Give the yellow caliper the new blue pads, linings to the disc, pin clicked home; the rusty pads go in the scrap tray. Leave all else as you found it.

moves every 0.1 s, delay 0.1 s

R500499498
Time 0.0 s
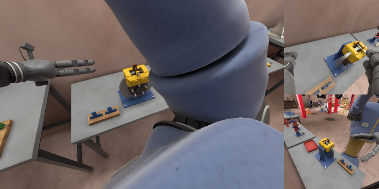C551 R425580350534551579594476475153t500408677i515590678m485590678e454447305

B496499497
B487495490
B474491480
B462487471
B452483463
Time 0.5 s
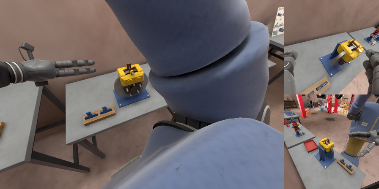C551 R426580350535551578594475475153t500408677i515590678m485590678e453447304

B446481458
B442481456
R498500500 B442481455
B444481457
B451483462
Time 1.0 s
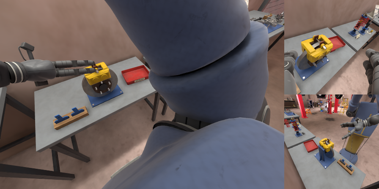C551 R425580350534552579594476475153t500408677i515590678m485590678e453447305

B460486469
B471490478
B484494488
hold
hold
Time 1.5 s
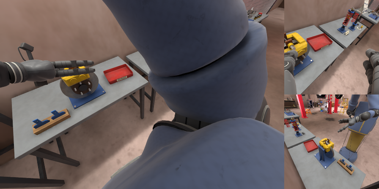C551 R424580351534552579594476475153t500408677i515590678m485590678e451448306

hold
hold
hold
R496497504495497503500t500508500i500492500m500492500e515491507
R488496513489495506500t500512500i500488500m500488500e533484524
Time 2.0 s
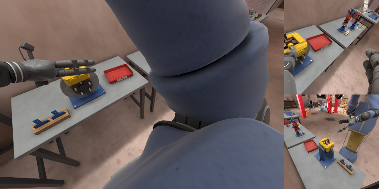C551 R425580350534552579594476475153t500408677i515590678m485590678e454447305

R485495519485493508500t500511500i500489500m500489500e547483544
R484496521483492509500t500509499i500490499m500490499e554487557
R484497521482491510500t500507500i500489500m500489500e558493562
R484497521482491511500t500506500i500489500m500489500e559499563
R483498521482491511500t500506500i500488500m500488500e559506564
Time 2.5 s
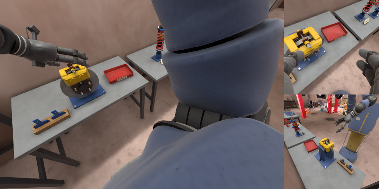C551 R417579360516574565599485493127t500424677i515573678m485573678e478440326

R482501521482490511500t500507500i500489500m500489500e557514565
R482506522482490511500t500507500i500489500m500489500e556522566
R481510524481490512500t500508500i500489500m500489500e554531566
R483517521484491511500t500508500i500488500m500488500e545541566
R489525514489493508500t500509500i500488500m500488500e529551565
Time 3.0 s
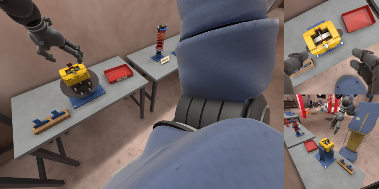C551 R405583373488593534599508513098t500435677i515555678m485555678e507448358

R493528506493496505500t500509500i500488500m500488500e515551555
R497524501t500510500i500488500m500488500e506543540
R499515498500499501500t500509500i500488500m500488500e502529525
R500505497t500510500i500488500m500488500
Rt500511500i500488500m500488500
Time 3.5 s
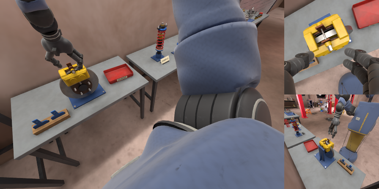C551 R403595375481595525597515518067t500448677i515537678m485537678e514469381

Rt500512500i500488500m500488500
Rt500512500i500494500m500494500
Rt500513500i500495500m500495500
Rt500513500
R500498497t500503499i500496499m500496499
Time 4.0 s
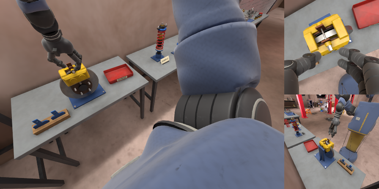C551 R403595376480595525597515518037t500466677i515525678m485525678e514470382

Rt500509497i500491498m500491498
Rt500503499i500499499m500499499
Rt500510498i500495499m500495499
Rt500500501i500504501m500504501
R500500499t500500501i500501500m500501500
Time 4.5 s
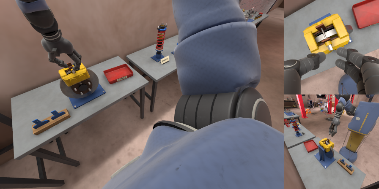C551 R403595375480595525597515518021t500477675i515520677m485520677e514469382

R497508500i500504501m500504501
R494517502
R492523503
R492523503500500500500
R495519501
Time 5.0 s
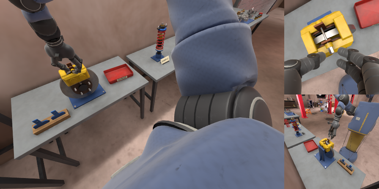C551 R400602377481595525597515518026t500475676i515523678m485523678e510473384

R499514499
R500507499
Re500502501
R500499498
hold
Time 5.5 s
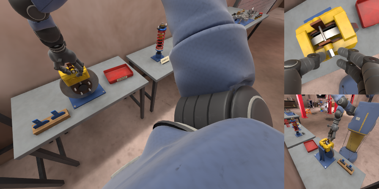C551 R399608378481595525597515518026t500475676i515523678m485523678e507477385

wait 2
Rt500504500i500495500m500495500
hold
Rt500504500i500495500m500495500
Rt500504500i500495500m500495500
Rt500504500i500495500m500495500
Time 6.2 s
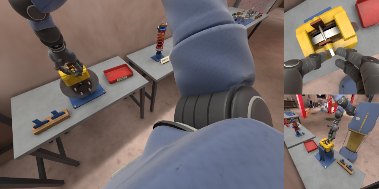C551 R399608377481595525597515518018t500479676i515519678m485519678e507477385

Rt500504500i500495500m500495500
Rt500504500i500495500m500495500
Rt500504500i500495500m500495500
Rt500504500i500499500m500495500
Rt500499500i500500499m500495500
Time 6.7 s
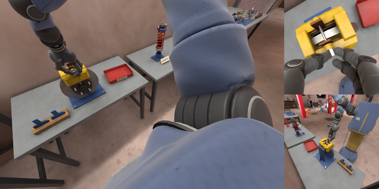C551 R399608377481595525597515518007t500484676i515513679m485512678e507477385

Rt500505498i500494498m500497499
Rt500514493i500486494m500491495
Rt500523489i500480492m500485492
Rt500524488i500479490m500485492
Rt500522489i500478490
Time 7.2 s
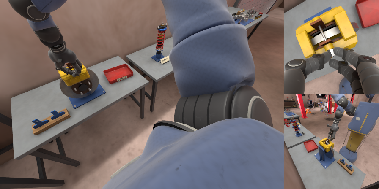C551 R399608377481595525597515517000t500487675i515513678m485502674e507477385

Ri500477490
hold
hold
R506498492
R511498486
R514498481
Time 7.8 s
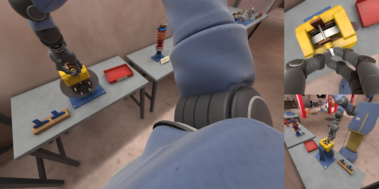C551 R400608376481595525597515517000t500487675i515512678m485499673e507477385

R516498478
R517498477e505497500
R518498475e505496499
R521499472e506496499
R523499472e507496499
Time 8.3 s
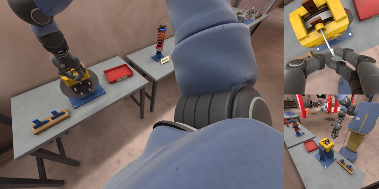C551 R407609367480595525597515517000t500488675i515513679m485499673e510474384

R524501478i500476488e510498501
R526504487e515502505
R532510504499500499500e528510513
R537516521e540519521
R542524532499500499500e549528526
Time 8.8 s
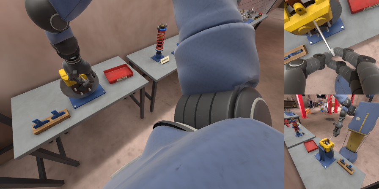C551 R424612361481595525597515518000t500488675i515513679m485499673e517474386

R544530535498500498500e551533526
R539537535497500497500e544538524
R532544533495500496500e532540521
R523552529493500494500
R515556526491500492500
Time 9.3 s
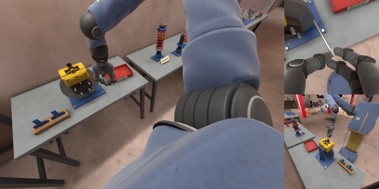C551 R442630378484597519598513517000t500488675i515513679m485499673e539491398

R506560523490500491500e486539517
R500560519490500492500e475537514
R498552512493500494500e476535512
R499543506496500496500e481531510
R500531502498500499500e494531509
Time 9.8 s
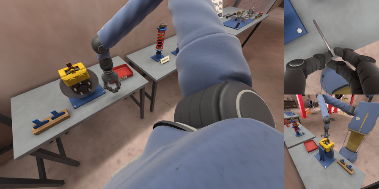C551 R446664389500600501599500516000t500488675i515513679m485499673e532511406

R500521499e505532509
R500515498t500520490i500475487e507533508
R500513499e508530507
R500508499e504520504
Re503510502
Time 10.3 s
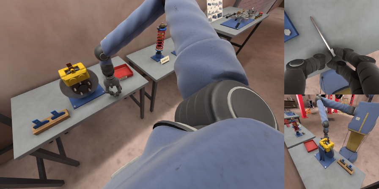C551 R446675390500600499599500516000t500488675i515513678m485499673e532527410

hold
hold
R500498498t500515493i500481492m500495498e503507501
Rt500505498i500493498m500498499e505511502
R500497499t500499500i500501500m500501500e506512502
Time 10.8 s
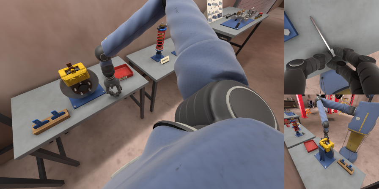C551 R446675390500600500599500516000t500488675i515513679m485499673e534529411

R500496499t500498500i500502500m500502500e507512502
R499491499t500497500i500503499m500504500e510512502
R500484499t500496500i500503499m500505500e514511502
R500473499t500486500i500511499m500520503
R501462499501500501500t500485501i500512500m500523504e512479496
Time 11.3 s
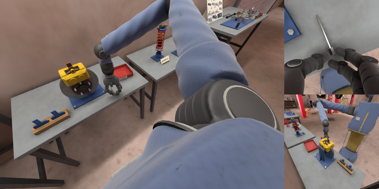C551 R446671390499600499599501516004t500484676i515517678m485503673e538534412

R502448497505499504500t500490501i500509500m500520504e519467493
R503439494509499506500m500512503e527468492
R503435494511499507500e529470491
R501435495511498507500m500503501e527471490
R495434496509498506500e521472490
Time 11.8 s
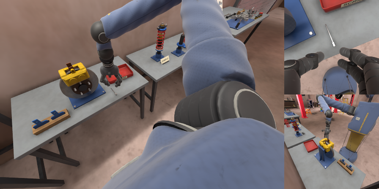C551 R447641389489599513598508518033t500471677i515528678m485526678e550519408

R489435498506499505500e513472489
R483437500503499503500e504469488
R476438501501498501500
R469441501
R462446499500499498500
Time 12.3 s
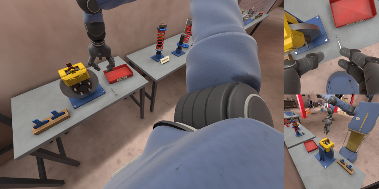C551 R438607389482596520597514522034t500471677i515528678m485527678e554502402

R453456496501498498500e456470489
R445467492503498498500e446472488
R440480488504499498500e436478487
R440491486505499499500e433483484
R447499486505499499500e440479478
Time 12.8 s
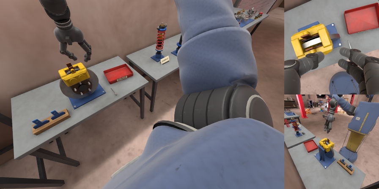C551 R411589386485596523596509525034t500471677i515528678m485527678e528486395

R458504489505500499500e451482479
R475509492e469495490
R489513496502499501500e485506500
R498510499
hold
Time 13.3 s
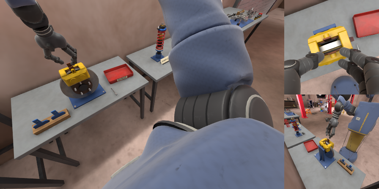C551 R395594383487595529596506526034t500471677i515528678m485527678e506480387

hold
hold
hold
R500499499
hold
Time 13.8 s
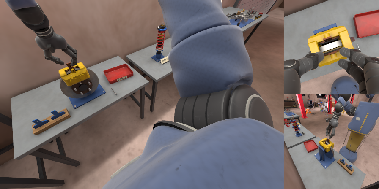C551 R395594383486595529596506526034t500471677i515528678m485527678e505480387

hold
R501498498
hold
hold
R500508498
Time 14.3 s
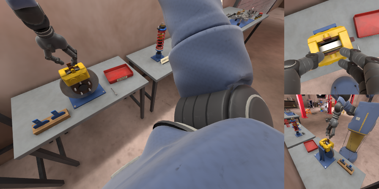C551 R395594383486595529596506526034t500471677i515528678m485527678e505480387

R499517498
R499520498
R500518498
R501517498
R500514498
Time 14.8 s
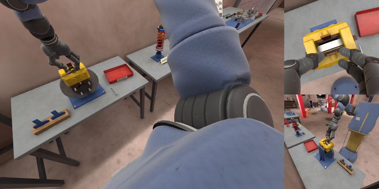C551 R395603383486595529596506526034t500471677i515528678m485527678e503485389

R500507498
hold
hold
Rt500509500i500489500
hold
Rt500507500
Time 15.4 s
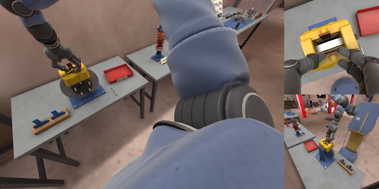C551 R395606383486595529596506526028t500475677i515523678m485527678e502487391

Rt500504500i500495500
R500499498t500506499i500492498
Rt500508498i500488497
Rt500509498i500485496
Rt500510497i500483494
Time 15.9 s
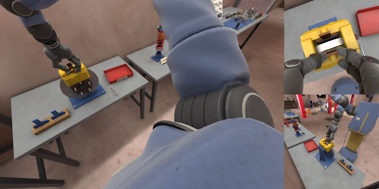C551 R395606383486595529596506526022t500479677i515520679m485527678e502487391

Rt500511496i500482493
Rt500512495
hold
hold
R500492499e500496498
R499484499
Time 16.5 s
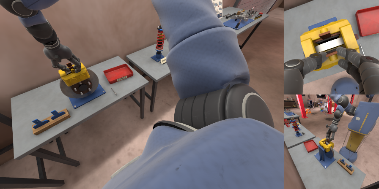C551 R395606383486595529596506526022t500479677i515519679m485527678e502487391

R499474499
R499466500
R499460500
R500460499e507483490
R500466498e506484490
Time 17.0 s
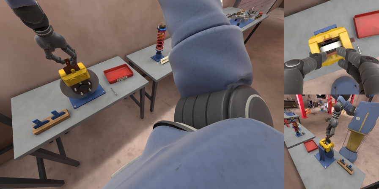C551 R395591383486595529596506526022t500479677i515519679m485527678e505481387

R500476498e503484489
R500487499e501489492
hold
hold
hold
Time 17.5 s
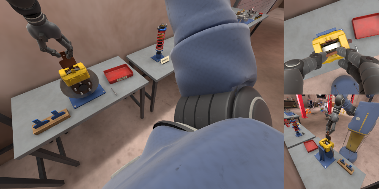C551 R395583384486595528596506526022t500479677i515519679m485527678e508473383

hold
R508496503
R518493510499501500500
R532490520498501501500
R543489528498500501500e553508515
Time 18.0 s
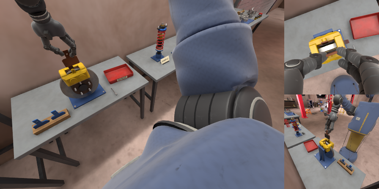C551 R400581387486595528596507526022t500479677i515519679m485527678e512473384

R551490535497500501500e560510514
R552493538e560514513
R549499541498501500500e556520513
R545507544499501500500e549523512
R539516547501501500500e541525512
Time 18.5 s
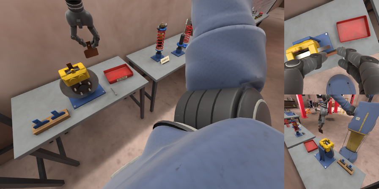C551 R426580407484596523596510525022t500479677i515519679m485527678e543479391

R534525548502501500500e533527512
R527532548503501500500e524528512
R521537547504501500500e517529512
R517541545505501500500e511529512
R515544544504502500500e508529512
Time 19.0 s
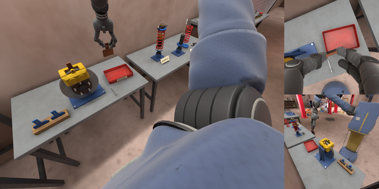C551 R441594431484595526597510524022t500479677i515519679m485527678e559493396

R512546542504501501500e504528512
R510549540503501501500
R507551538503501501500
R505553535502501502500
R502550531e492529511
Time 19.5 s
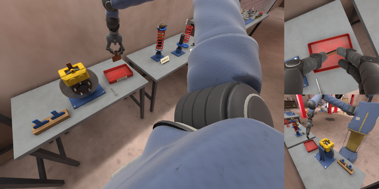C551 R448624457484594530597509522022t500479677i515519679m485527678e561508402

R501545527
R499533518e494528509
R499521511501500502500e500529508
R499509504e501520505
R499501500
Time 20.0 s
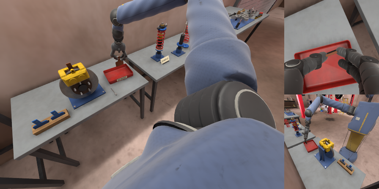C551 R449643468483594530597511522022t500479677i515519679m485527678e558522407

hold
hold
hold
hold
R498507499503500501500e502515503
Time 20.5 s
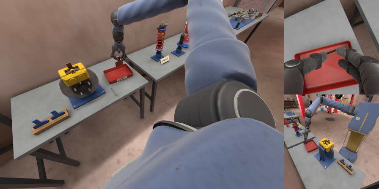C551 R448644468482593531597511522022t500479677i515519679m485527678e559523407

R497518500505500503500e507529505
R498527500507501504500e513539505
R499527498508501505500e516536503
R504520489506500504500e518530501
R510511480e523524498
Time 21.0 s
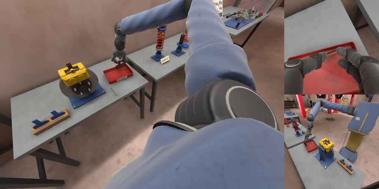C551 R448656468478589540596514522022t500479677i515519679m485527678e563536409

R514506474500500500500
R514506474497500499500
R513508476495500497500
R512513478492500495500
R509519482490500494500
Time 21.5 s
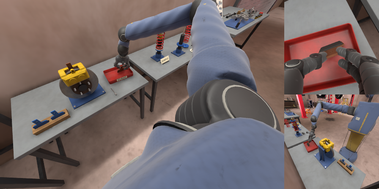C551 R454661456479591537597513522021t500480677i515520679m485527678e571542408

R506522488488500493500
R503520495488500493500
R500515499490500494500
R499507500
R500500499498500499500
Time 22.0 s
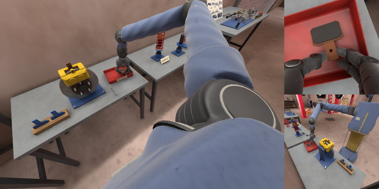C551 R457672452489598519598507520021t500480677i515520679m485527678e563544410

hold
hold
Rt500501500i500498499
Rt500501500i500499500
Rt500499500i500501500m500501500
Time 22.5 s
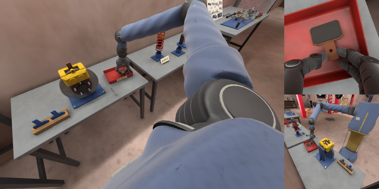C551 R457672452490598518598507520023t500479677i515521680m485527678e561544410

R500496499t500498500i500501500m500503500
R500490499t500497499i500502499m500504500
R500482499t500496499i500503499m500505500e501491499
R500472499t500494500i500508499
R499463498501500500500t500495500i500506499m500500499
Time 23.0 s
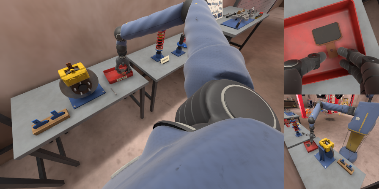C551 R457667452489598518598507520030t500475677i515523679m485531678e562542410

R495452494502500501500i500503499m500497500
R490443489504500501500m500496500
R485437485505500502500e501476496
R480436482505500502500m500498500
R476437478504499501500
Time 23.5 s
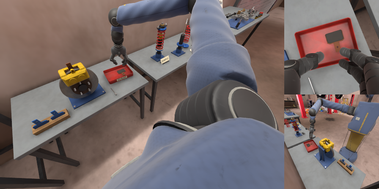C551 R452639448486596524597509521035t500471677i515528678m485528678e566532408

R473440476503499501500
R470442473501499501500e480472497
R467445471499499501500e474469496
R463449468498499500500
R461453466497499500500
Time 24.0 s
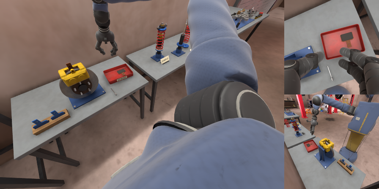C551 R436608435483595527597510523035t500471677i515528678m485528678e558517406

R458460463e460465491
R456466461499499499500e455448482
R454473458e450453481
R452480455500499499500e448471485
R450490454501499499500e444484487
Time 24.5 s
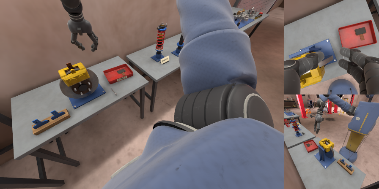C551 R413590414484596525597510524035t500471677i515528678m485528678e535495399

R450496454503499499500e440487485
R455500458503499499500e445479478
R463502464502499499500e454481478
R478508476502500500500e469496489
R489514488e484506499
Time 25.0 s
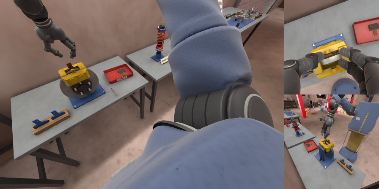C551 R389590394487595529597506525035t500471677i515528678m485528678e505483389

R497511496e494508503
hold
hold
hold
hold
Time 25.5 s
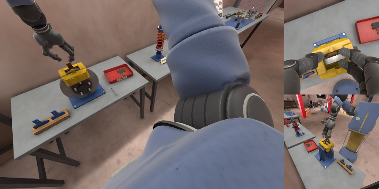C551 R388594392486595529597506525035t500471677i515528678m485528678e501484388

hold
R501508499
R502517498500499499500
R501521498
R500519498500500500500
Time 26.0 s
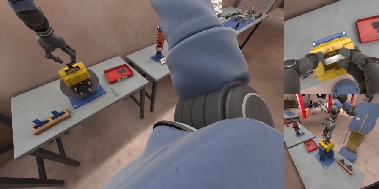C551 R388599392487595529596506526035t500471677i515528678m485528678e500486389

R501517498
R501513498
R500508499
hold
hold
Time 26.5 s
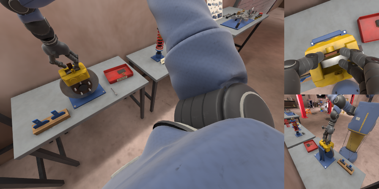C551 R388607392487595529596506526035t500471677i515528678m485528678e498491391

hold
R500498498
Rt500509500i500490500
hold
Ri500490500
Rt500504500
Rt500506499i500492499
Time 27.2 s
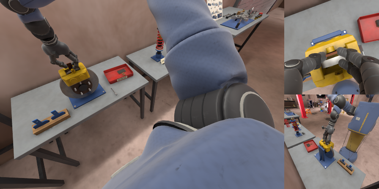C551 R388607392487595529596506526024t500478677i515520679m485528678e498491391

Rt500508498i500489498
Rt500510498i500486497
Rt500511497i500484495
Rt500512496i500483494
Rt500513494
hold
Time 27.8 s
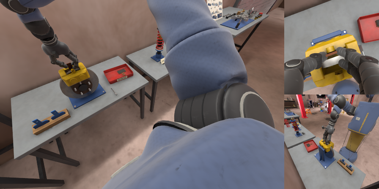C551 R388606392487595529596506526023t500479678i515519680m485528678e498491392

hold
hold
R501492498
R501484498
R501474497e505488495
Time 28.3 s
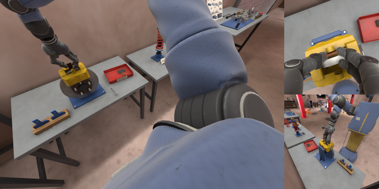C551 R388606392487595529596506526022t500479677i515520680m485528678e499490391

R501466497e506484493
R500459497e507478489
R500459498e506469482
R500466498e504473483
R500476498e503486491
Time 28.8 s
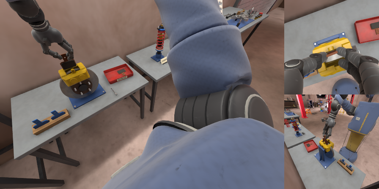C551 R388589391486595529596506526022t500480677i515520680m485528678e502479385

R500488499
hold
hold
hold
hold
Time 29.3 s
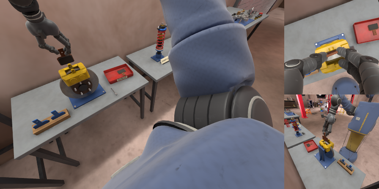C551 R389583392487595529596506526022t500480677i515520680m485528678e503474382

hold
R508496503
R517493510499500501500
R530489519497500502500
R541488526496500502500e551507515
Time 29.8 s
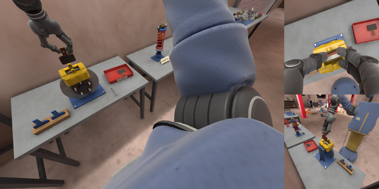C551 R392582394486595528596506526022t500480677i515520680m485528678e508475384

R548492533497500502500e556510516
R547498538498500502500e555516516
R542510542499501501500e547522517
R536521544500501501500e538525516
R528531544502501501500e528526515
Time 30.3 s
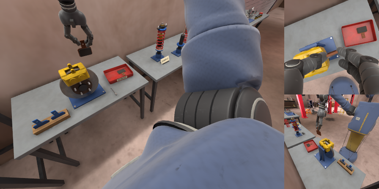C551 R415581413482596523596512525022t500480677i515520680m485528678e536481392

R521538542503501501500e519528515
R516543540504501501500e511530515
R513545539504501500500e506529514
R510548536503501500500e501530514
R507551534503501501500e498531514
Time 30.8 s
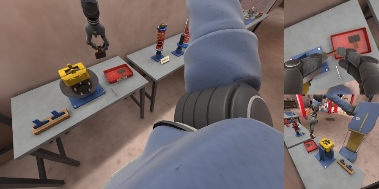C551 R426601434481595527596512524022t500480677i515520680m485528678e546495399

R504553531503501501500e494533514
R502554528e490532513
R500551524502501500500e487530511
R498545520
R498533513e493529509
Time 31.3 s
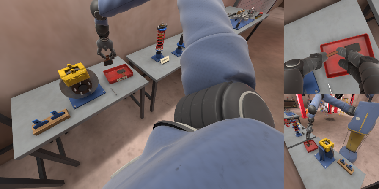C551 R429633453482594530597511523022t500480676i515520680m485528678e542510405

R498520507501501501500e499530509
R499509502
R499501500
hold
hold
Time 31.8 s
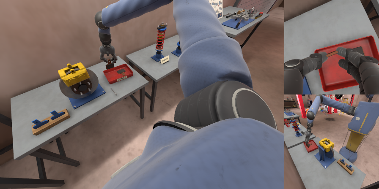C551 R429644458483594531597511521022t500480676i515520680m485528678e541520408

hold
hold
R500508499503500502500e505517504
R499518499505500503500e511531507
R501528498507500504500e516542508
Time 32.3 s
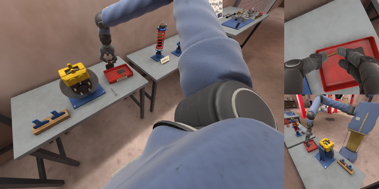C551 R428645458481593532597512522022t500480676i515520680m485528678e542522409

R502528496508499505500e517538506
R508522488506499504500
R511510480
R514505475500500500500
R514506475497500498500
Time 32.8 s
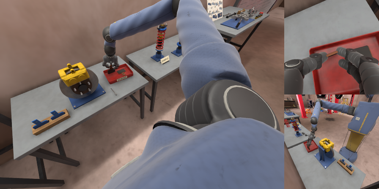C551 R430657455476588541596515524022t500480676i515520680m485528678e550536411

R514510476494500497500
R513514478492500496500
R510519483490500494500
R506522489488500493500e481504502
R502521495488500493500e477504502
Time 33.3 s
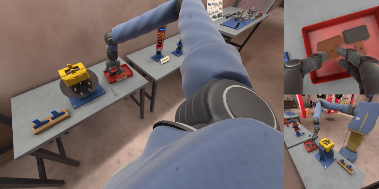C551 R437664443481593531597512523022t500480676i515520680m485528678e551538411

R500515499490500494500e478505502
R500507500494500496500e484507502
Re493504501
hold
hold
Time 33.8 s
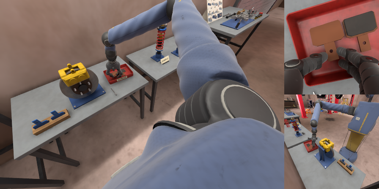C551 R438672441489598518597507521022t500480676i515520680m485528678e544539412

Rt500500501i500497498
R500498499t500500501i500499500
R500497499t500499500i500501500m500501500
R500495499t500499499i500501500m500503500
R500490499t500498499i500502500m500504500
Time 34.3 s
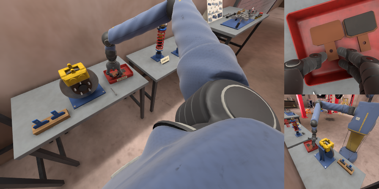C551 R438672441489598518597507521024t500478678i515522680m485528678e543539412

R500483499t500497499i500503499m500504500
R500474498t500496500i500506499m500501500
R501467495500499500500i500504498m500497500
R504467483501496500500t500498500i500502499m500494500
R506472469502494500500i500500499
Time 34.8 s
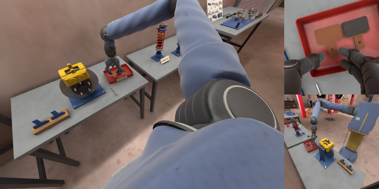C551 R439662441489598518597507522032t500474676i515526679m485531678e547535411

R511478452502491499500t500499500e515487496
R513480440503488499500
R513481435503487499500
R511482434503486499500
R505484433502486499500e498489498
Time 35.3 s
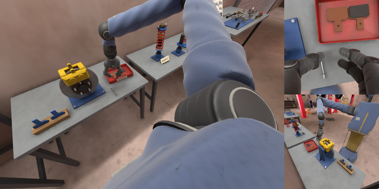C551 R444649415486597521592505539031t500473676i515526678m485526678e556528409

R498485432502485499500e486487499
R488487432502484499500e473487500
R480489434502484499500e462489501
R471491438501485500500e451488499
R464493442501485500500e444488497
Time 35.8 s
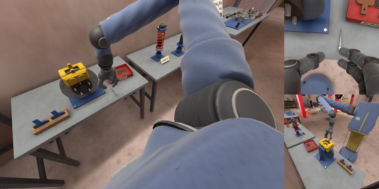C551 R441642380480596522577501564031t500473676i515526678m485526678e544520409

R457496446500485500500e439492494
R452497450500485500500e439495492
R449498454500486500500e439499490
R447498456500486501500e443500488
R447498457500486501500e445501485
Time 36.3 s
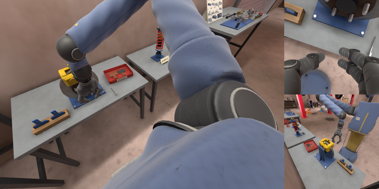C551 R417641353475595518557499582031t500473676i515526678m485526678e509514404

R446498460499486500500e448502483
R441498467498485496500
R436497478496485492500
R435497491494485488500
R438496503494486485500
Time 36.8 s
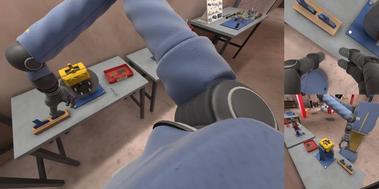C551 R386640335478597508533499594031t500473676i515526678m485526678e477514394

R448497510494488485500e452501470
R460500511495491487500
R477506508497495492500
R492512503
R499510501501500500500
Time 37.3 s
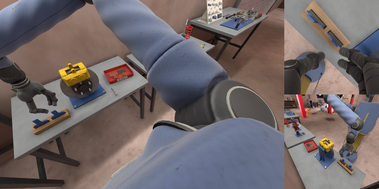C551 R363641339503600495514504599031t500473676i515526678m485526678e455516380

hold
hold
hold
R498507500t500505500i500495500m500495500
R496516502
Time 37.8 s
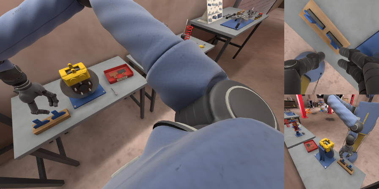C551 R362644339503600496514503599031t500473676i515526678m485526678e453518379

R496520502i500495500m500495500
R498519501t500502499i500498499m500498499
R500517500t500507498i500494498m500494498
R500513499t500502499i500498499m500498499
R500507499t500506498i500495499m500496499
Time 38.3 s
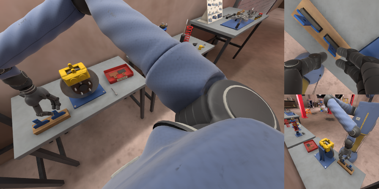C551 R361654341503600496514504599019t500479676i515520677m485520677e451524379

Rt500508497i500494498m500494498
Rt500499501i500501501m500501501
Rt500495503m500503502
Rt500506501i500487496
Ri500483493
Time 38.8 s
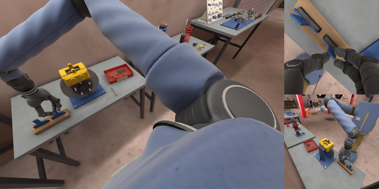C551 R360656341503600496514503599012t500483675i515517677m485517677e451525379

Ri500483492
Rt500506499i500487493
Rt500509497i500484491
Rt500512496i500484491
Rt500515494
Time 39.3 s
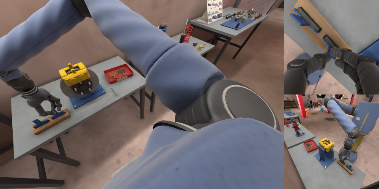C551 R360656341503600496514503599001t500489676i515506673m485519678e451525379

Rt500517493
Rt500518492
Rt500518491
hold
hold
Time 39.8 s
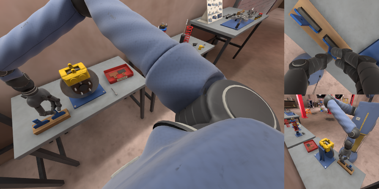C551 R360656341503600496514503599000t500492676i515507673m485519678e451525379

R500493499
R500487498
R500478498
R500472498
R500473499
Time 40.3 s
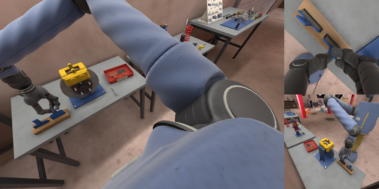C551 R361650341503600496514503599000t500493676i515508673m485519678e452523379

R500480499
R500489499
hold
hold
R500498498
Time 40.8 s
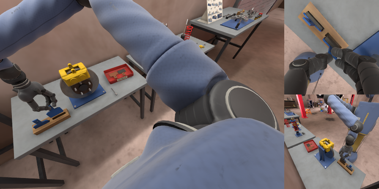C551 R360643341503600496514504599000t500493675i515508673m485519678e453518379

R500496498
R501487498502500503500
R503475499503500507500
R506458499505500512500
R509445500507500515500e538465512
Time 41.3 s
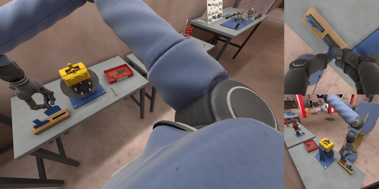C551 R361636341496600499514501599000t500493675i515508673m485519678e457514380

R510435503507501515500e542461510
R510432508506501513500e544463509
R510433515505500510500e542466506
R511436521504500506500
R513439528502500501500
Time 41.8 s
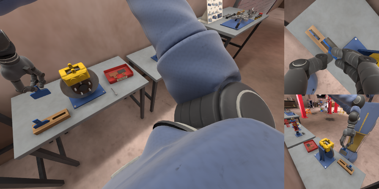C551 R366602346472595511515493599000t500493675i515508673m485519678e479494385

R515443535501500497500
R521451541499500493500
R528461546496500490500e526480497
R536475549494500487500e522469487
R541487549493500485500e515467482
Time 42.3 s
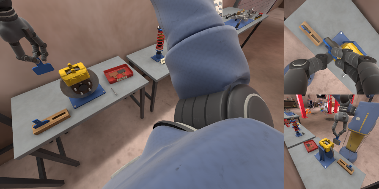C551 R378577368482598508514495599000t500493675i515508673m485519678e497481385

R539497543493500485500e505483489
R532506535494501487500e497499498
R520515522496501491500e493507503
R510517510e493509504
R504511502500500498500e495507503
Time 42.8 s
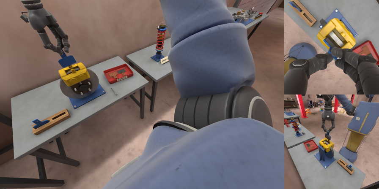C551 R394579385501600496515503599000t500493675i515508673m485519678e502473381

hold
hold
hold
R500501496502501502500
R500503494503503505500
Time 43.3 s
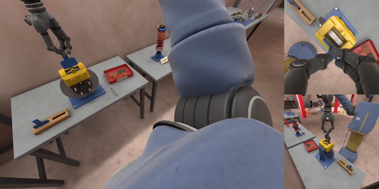C551 R395582386503600496515503599000t500493675i515508673m485519678e501474382

R501508494
R502512495
R501516496
R500516497500500501500
R501515497
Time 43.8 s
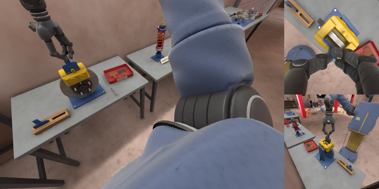C551 R396589384499600499517501598000t500493675i515508673m485519678e504478385

R502514498
R501518498
R500522498
R499519499
R500513499
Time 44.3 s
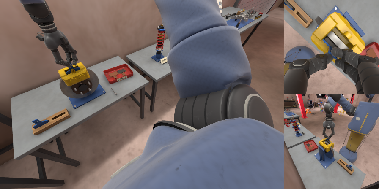C551 R396599384498600499517502599000t500493675i515508673m485519678e503484389

R500505498
hold
Rt500498499
Rt500497499
R500500498i500486493
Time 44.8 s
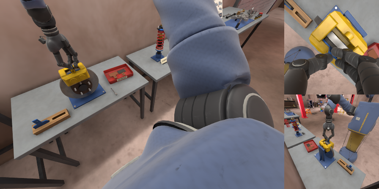C551 R396602384498600499517502599000t500490676i515507673m485519678e503486390

Rt500503499i500498499
R501497497i500504502m500501500
Rt500503500i500505501m500503500
R500495498t500500499i500505501m500504500
R499489499t500498500i500504500m500505500e498494496
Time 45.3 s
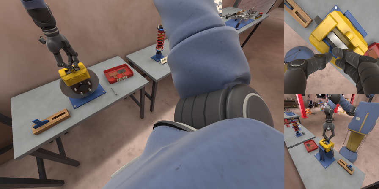C551 R396602384498600499517502599003t500490675i515510674m485521678e503486390

R499483498t500490501i500509502m500502500
R495478492501500501500i500509503m500498500
R489478485502500503500t500492501i500505503m500496500
R478482472503500506500
R469488459505500508500i500500501
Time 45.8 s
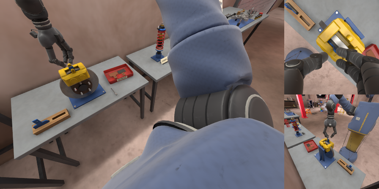C551 R392593380495600501517500599018t500480676i515519677m485521678e503481387

R461493451506499510500
R458497446506499511500e473498489
R458506446504500511500e468502488
R459515447503499510500
R461526450501499508500
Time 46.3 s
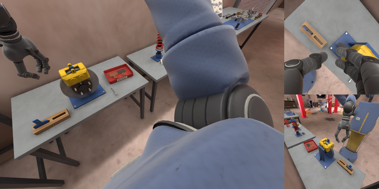C551 R370593355477597510517493598018t500479676i515519678m485520678e490478381

R463534453500499506500
R465542458498499502500
R467548463497499497500e448531486
R469553469495499491500e443536480
R470556474493499486500e440541475
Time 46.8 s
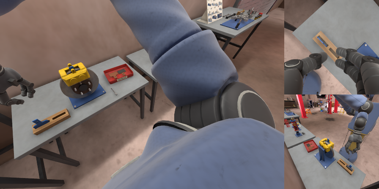C551 R351615333476597508515496599018t500479676i515519678m485520678e464490374

R474556482493499482500
R480552488493500482500
R488540493495500488500
R496526497
R500511499
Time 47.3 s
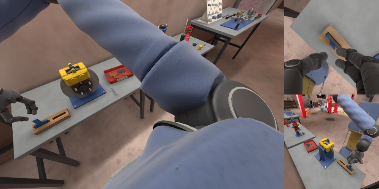C551 R342640326503600496515504599018t500479676i515519678m485520678e437511360

hold
hold
R500499499
hold
hold
hold
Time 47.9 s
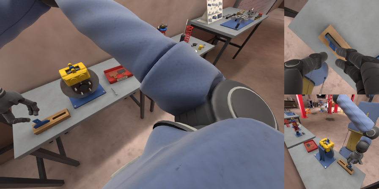C551 R341644326503600496514504599018t500479676i515519678m485520678e435513359

R500499499
R500499499500500499500
hold
hold
hold
R500508499
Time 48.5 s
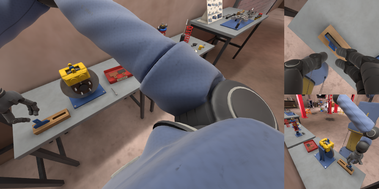C551 R341644326504600496514504599018t500479676i515519678m485520678e435513359

R500517499
R500520499501500501500
R500518499
R501517498
R501514498
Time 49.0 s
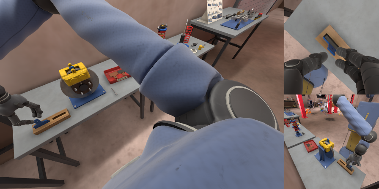C551 R341652326503600497514503599018t500479676i515519678m485520678e433518359

R501507499
hold
hold
hold
Rt500513498i500483493
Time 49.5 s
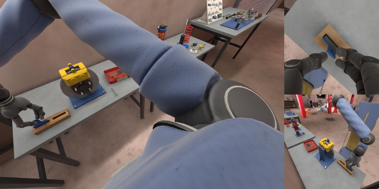C551 R341656326503600497514503599018t500479676i515519678m485520678e432521360

hold
Ri500483493
Rt500506499i500487494
Rt500508498i500485492
Rt500511497i500484491
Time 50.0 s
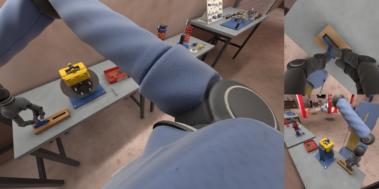C551 R341656326503600497514503599002t500489676i515506673m485520678e432521360

Rt500514495i500484491
Rt500515494
Rt500516493i500484491
Rt500516491i500484491
hold
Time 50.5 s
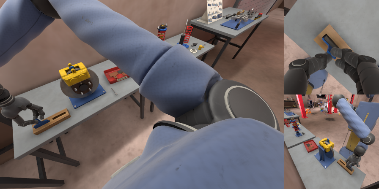C551 R341656326503600497514503599000t500491676i515507673m485520678e432521360

hold
R500494499
R500487499
R500478498
R500471498
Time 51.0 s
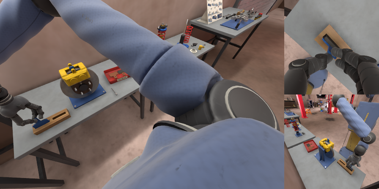C551 R341654326503600497514503599000t500492675i515508673m485520678e433519360

R500472499
R500479499
R499489499
hold
hold
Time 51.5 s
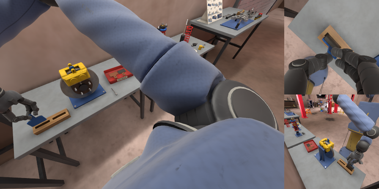C551 R341643326502600497514503599000t500492675i515508673m485520678e435513359

hold
R503488500500507503500
R506477501499515506500
R511464504499525510500
R514456506499533512500
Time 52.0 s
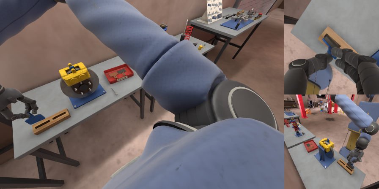C551 R343637326496600496529505596000t500492675i515508673m485520678e440511364

R515450510499537513500
R514449512498539513500
R513450515497540511500e537485521
R513452519496540509500e532484515
R513453524495541508500e529486513
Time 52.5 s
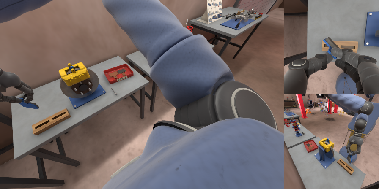C551 R349611334473596505582520553000t500492675i515508673m485520678e462503380

R513455528493541506500e526488511
R512457533492541504500e523489508
R511459536491541503500e523481502
R513463539490541502500e524463492
R516465540490540501500e523465492
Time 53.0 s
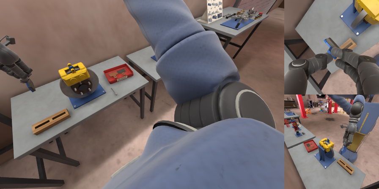C551 R356589352471595513592532478000t500493675i515508673m485520678e477494384

R519470539490540500500e521472493
R522477540490541499500e518480495
R525482541491541498500e516480494
R528487540491541497500e514481493
R532491539491540495500e513488496
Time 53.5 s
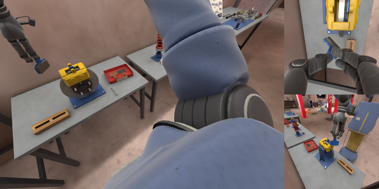C551 R369577374482598513550520416000t500493675i515508673m485520678e489479381

R534496537491539495500e511493499
R532502534492536495500e509496501
R527506528494529495500e505504506
R518512516496518496500e501512509
R508515506499509498500e498513508
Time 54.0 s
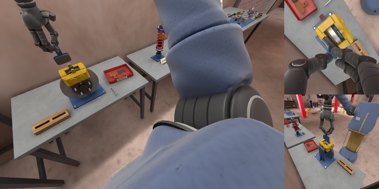C551 R385578392496600504490504401000t500492675i515508673m485520678e497475381

R502509500e496508504
Re496503502
hold
hold
hold
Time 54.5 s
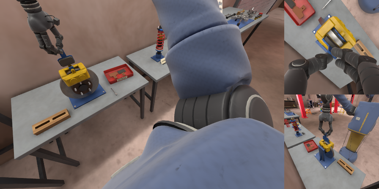C551 R386582393497600504485504401000t500492675i515508673m485520678e497478383

hold
R499499500498501499500
R499500502497502498500
R498507502
R498513501
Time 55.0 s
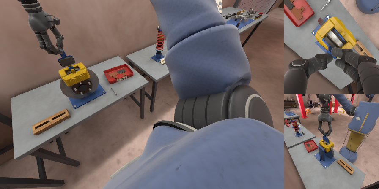C551 R386583394499600501484501401000t500492675i515508673m485520678e496479383

R499515500
R499515500
R500516499
R500516498e496510504
R500519497e496511505
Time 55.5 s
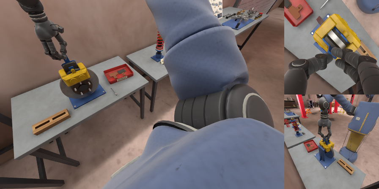C551 R385593395499600501484501401000t500492675i515508673m485520678e494484386

R500522497e495515507
R501520498e496514507
R501514499e497510505
R500505498
R500500498
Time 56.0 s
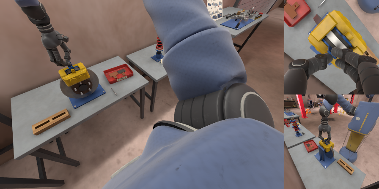C551 R386603395499600501484501401000t500493675i515508673m485520678e493489388

Rt500499500i500485493
Ri500484491
Ri500488494
R500500499500501500500t500502499i500497498
Ri500503501m500501500
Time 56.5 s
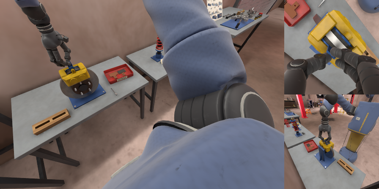C551 R385603395498600502484501401001t500490675i515506672m485520678e493489389

Rt500501500i500504501m500503500
R500498499t500498500i500504501m500504500
R500494498t500497500i500503500
R500488498500499500500t500497500m500501500
R501481499i500501500m500497500
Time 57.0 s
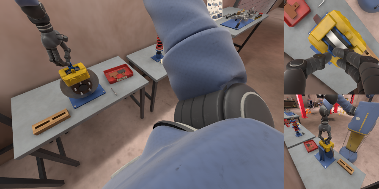C551 R385601395498600501483501401007t500488675i515512674m485523678e493489388

R501476499t500494501i500501501
R500477498t500493501i500503503
R500483498t500493501i500505503
R500491499i500505503m500499500
hold
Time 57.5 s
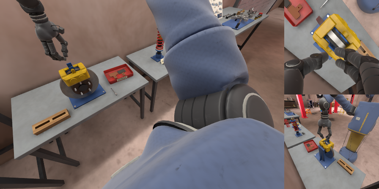C551 R386592395498600501484501401014t500481676i515515676m485520678e494484386

hold
Ri500502501
hold
Ri500501500
R500498497
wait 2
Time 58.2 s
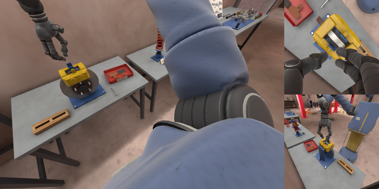C551 R386592395498600501484501401018t500480676i515519678m485520678e494484386

R500498498
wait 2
Rt500496502i500504501m500503501
Rt500480506i500521505m500520505
Rt500459507i500546506m500543506
Rt500442501i500553502m500561500
Rt500447495i500551495m500548496
Rt500467493m500533493
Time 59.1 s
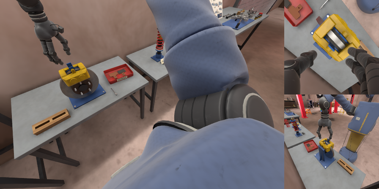C551 R386591394498600501484501401073t500452683i515548684m485547685e494484386

Ri500518495
Rt500494498
hold
hold
R510497498501501501500t500509500i500491500m500492500
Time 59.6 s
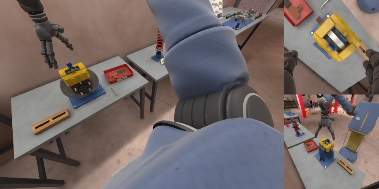C551 R386591394498600501484501401153t500408677i515590678m485590678e494484386

R523496498502501502500t500513500i500488500m500488500e527497507
R540493500504502505500i500488500m500489500e548496512
R553493499506503506500t500509499i500489499m500489499e564498515
R563496498507504507500t500507500i500489500m500489500e574503516
R565502497507505507500t500507500i500489500m500489500e576508514
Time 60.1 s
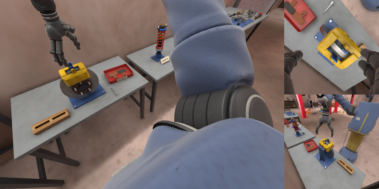C551 R401590395492599508480506402133t500421677i515576678m485576678e515481390

R563513495506505506500t500506500i500488500m500488500e570516513
R559525493505505505500t500507500i500488500m500488500e561522512
R551539491504505503500t500507500i500488500m500488500e547527512
R543547490502504501500t500508500i500488500m500488500e533530513
R535554490500504500500t500509500i500488500m500488500e521533514
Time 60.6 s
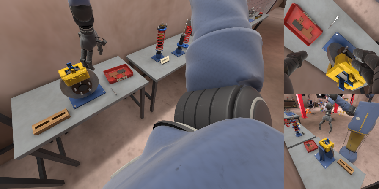C551 R433600392482596520470514406104t500432677i515558678m485559678e549490396

R529558492498505499500t500509499i500488494m500488495e511533514
R522562494496505497500t500509500i500488489m500488490e500534514
R516563497494504495500t500509500i500487483m500487483e492535515
R508564500491504493500t500510500i500489487m500489486e483535515
R502563502489504492500t500511494i500489493m500490492e475534514
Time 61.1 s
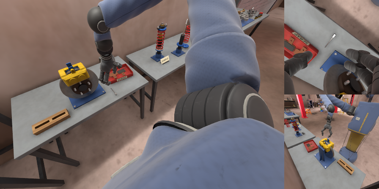C551 R447633389487598517463511408072t500445677i515538668m485539669e552506404

R498561503490504493500t500512489i500490498m500490498e473534512
R497554503491503494500t500512484i500494499m500494499
R499540501494502496500t500513487i500495500m500494500e487534509
R500524500t500510492i500497500e498530507
R500510499t500508497m500497500e503519504
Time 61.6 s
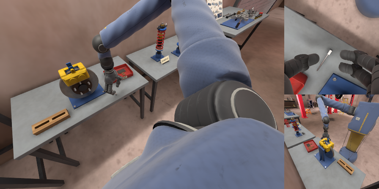C551 R448664390500600500458500409040t500464662i515526660m485526660e539524409

R500502498t500505500e503510502
Rt500505500
R499498499500500500500t500504500
hold
hold
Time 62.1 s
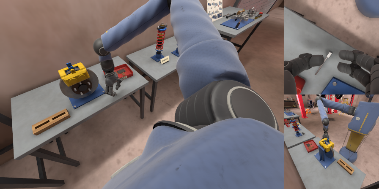C551 R448667390500600500458500409028t500474659i515524660m485524660e539528411

hold
hold
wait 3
R501505500e506515503
R501513501500501500500e508526505
R503520501500502500500e505526504
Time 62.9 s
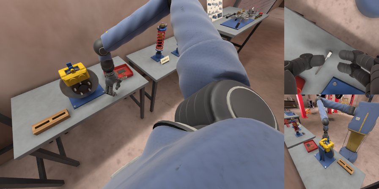C551 R448668391500600500458500409027t500475659i515524660m485524660e540531411

R502522501e505526504
R501519499501501500500e504528503
R501515499e502522502
R500510499
R500505499
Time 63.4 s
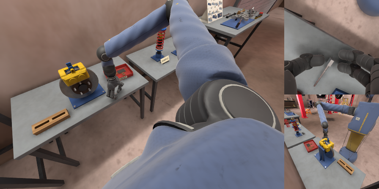C551 R448678391501600500456500410027t500475659i515524660m485524660e541543413

R500503498
hold
hold
Rt500504500i500495500m500495500
hold
Rt500504500i500495500
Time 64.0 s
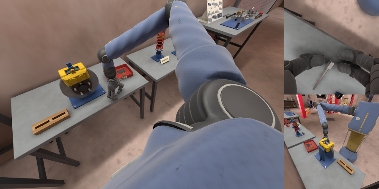C551 R448681392500600500456500410025t500475659i515523660m485522660e541545413

Rt500503500i500495500m500495500
Rt500503500i500495500m500495500
Rt500503500i500495500
Rt500504500i500495500m500495500
Rt500504500i500495500m500496500
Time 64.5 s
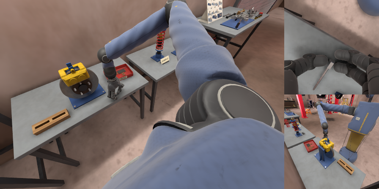C551 R448681392500600500456500410013t500480658i515515660m485515660e541545413

Rt500504500i500495500m500496500
Rt500499500i500495500m500501500
Rt500502498i500499499m500498499
Ri500500499
Rt500504499i500500499m500496499
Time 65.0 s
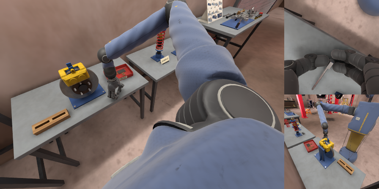C551 R448681392500600500456500410005t500483658i515508660m485513660e541545413

hold
hold
hold
R500495499
R500492499
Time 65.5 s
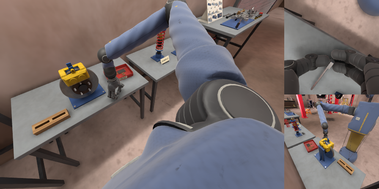C551 R448681392500600500456500410004t500484658i515508659m485513660e541545413

R500489499i500499500
R500485499t500503499m500496499
R500474499t500504498i500498499m500496498
R500463497m500495498e509481498
R499450490501499501500t500505497i500498499m500494497e509473496
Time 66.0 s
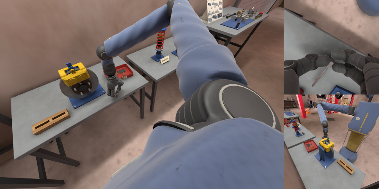C551 R448673392500600500456500410002t500485659i515508659m485512660e543542412

R498440483503498502500i500498499e510471495
R498436478504498502500t500506497i500498500m500493497e509469494
R496436475503498502500i500498500e505468493
R491439473503498502500e499469493
R485442473503498502500t500507496i500498499m500491496e491470493
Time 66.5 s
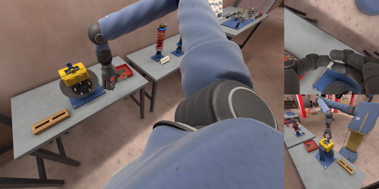C551 R447643383496600505458503409000t500486659i515505658m485512660e548525409

R477449473502498501500e480471493
R470456473502499501500t500508495i500497499m500490495e471469492
R464466473e463457486
R461472475501499501500t500509494m500489494e459447478
R460479477t500510494i500498499m500488494e459459479
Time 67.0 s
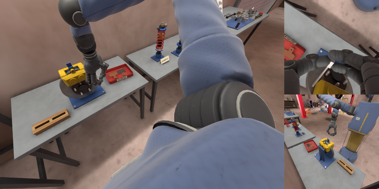C551 R434618370493599510460506409000t500486659i515502657m485512661e534505404

R462484480e462480486
R469490485e470494493
R477494490t500512493i500497499m500486493e479498496
R488497494
hold
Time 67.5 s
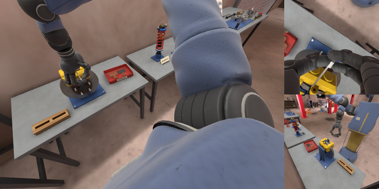C551 R417611361492599510461506408000t500486659i515501656m485512661e515492396

Rt500513492i500497498m500484492
hold
R499498499t500514491i500496497m500483491
R497498499499500499500
R495498500497499498500t500515490i500495497m500482490
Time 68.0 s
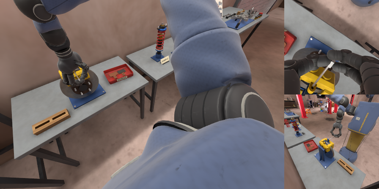C551 R415611361492599510461506408000t500487659i515500657m485513661e514492396

R494498503
R494499505499500499500
R494499506t500516489i500494496m500480489
R493499507
R491499510
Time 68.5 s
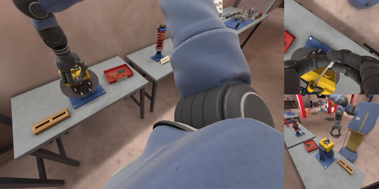C551 R412611363494600507462504408000t500487659i515499657m485513661e512493396

R488499513
R487498516e494502499
R487498516
R486498515
R486498516
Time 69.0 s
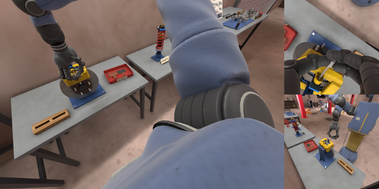C551 R406611371495600506462504408000t500487659i515499656m485513662e510493396

R486498516
R487499514
R492499509
R496498503
hold
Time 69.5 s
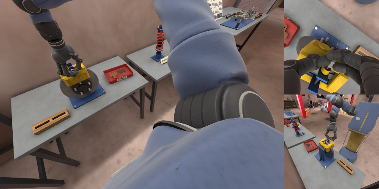C551 R401611378495600506462504408000t500488659i515499657m485513662e506495396

hold
Rt500512492i500496497m500484491
R499498499t500504498i500498499m500494498
R500498499t500499500i500501500m500501500
R501498497t500498500i500502500m500502500
R504498493t500496500i500504500m500504500e502498499
R508497489t500496500i500505500m500505500
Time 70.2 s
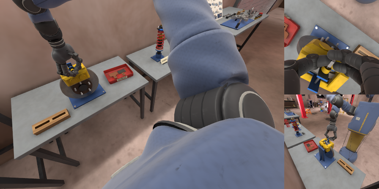C551 R401611378494600507461504408000t500486660i515501657m485514662e507495396

R513497486t500489500i500518502m500511499
R516499488t500492499i500518502m500507498
R516503497i500516503
R513505506
R505504510
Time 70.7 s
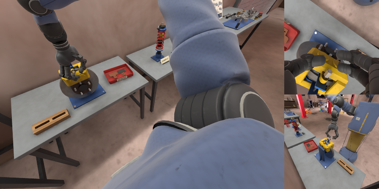C551 R408611375494600507462504408023t500476659i515520659m485523660e512494397

R497502512
R492500512
R490498511e494500499
R491498510501500500500
R490498510m500498500
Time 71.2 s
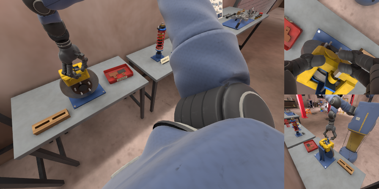C551 R406612381494600507462504408026t500476659i515522660m485525660e512496398

R492499507m500496499
Rm500493499
hold
R493499504m500490498
R494499503t500495500i500506500m500495498
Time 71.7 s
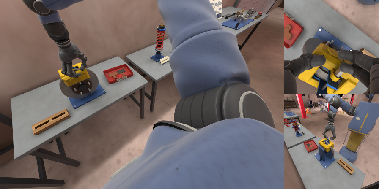C551 R405612383494600507464504407027t500476659i515522660m485528661e511496398

R498499499t500487501i500514501m500503500
R503498493m500505500
R509496486t500492501m500507501
R516493479500502500500m500506501
R521482475502501503500e522490499
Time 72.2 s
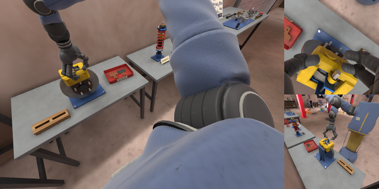C551 R409612379494600507462504408048t500464660i515535661m485533661e514496397

R522471473503500505500
R522465472504499506500
R521464473504499507500
R519465474504499507500e532485494
R518468476503499506500e528485493
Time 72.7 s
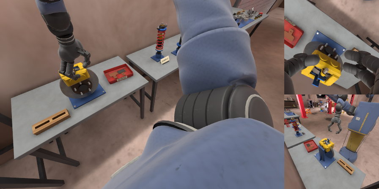C551 R419596365482597515462507408050t500463660i515536661m485535661e528488396

R514475481502499504500
R508483487502500502500
R503492494501500501500
R501497497
hold
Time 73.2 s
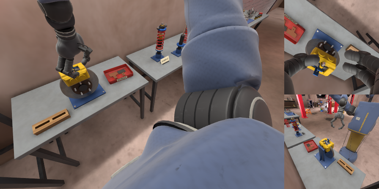C551 R424587359476595518462508408050t500463660i515536661m485535661e536482393

hold
hold
hold
hold
hold
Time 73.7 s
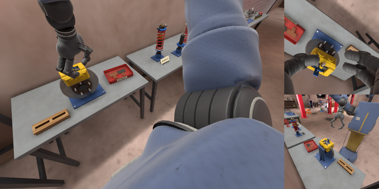C551 R424587359476595518463508408050t500463660i515536661m485535661e537482393

hold
hold
hold
hold
hold
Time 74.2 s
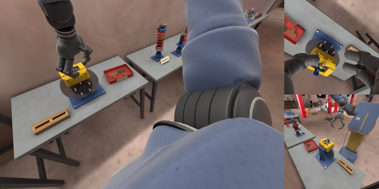C551 R424587359476595518463508408050t500463660i515536661m485535661e537482393

done
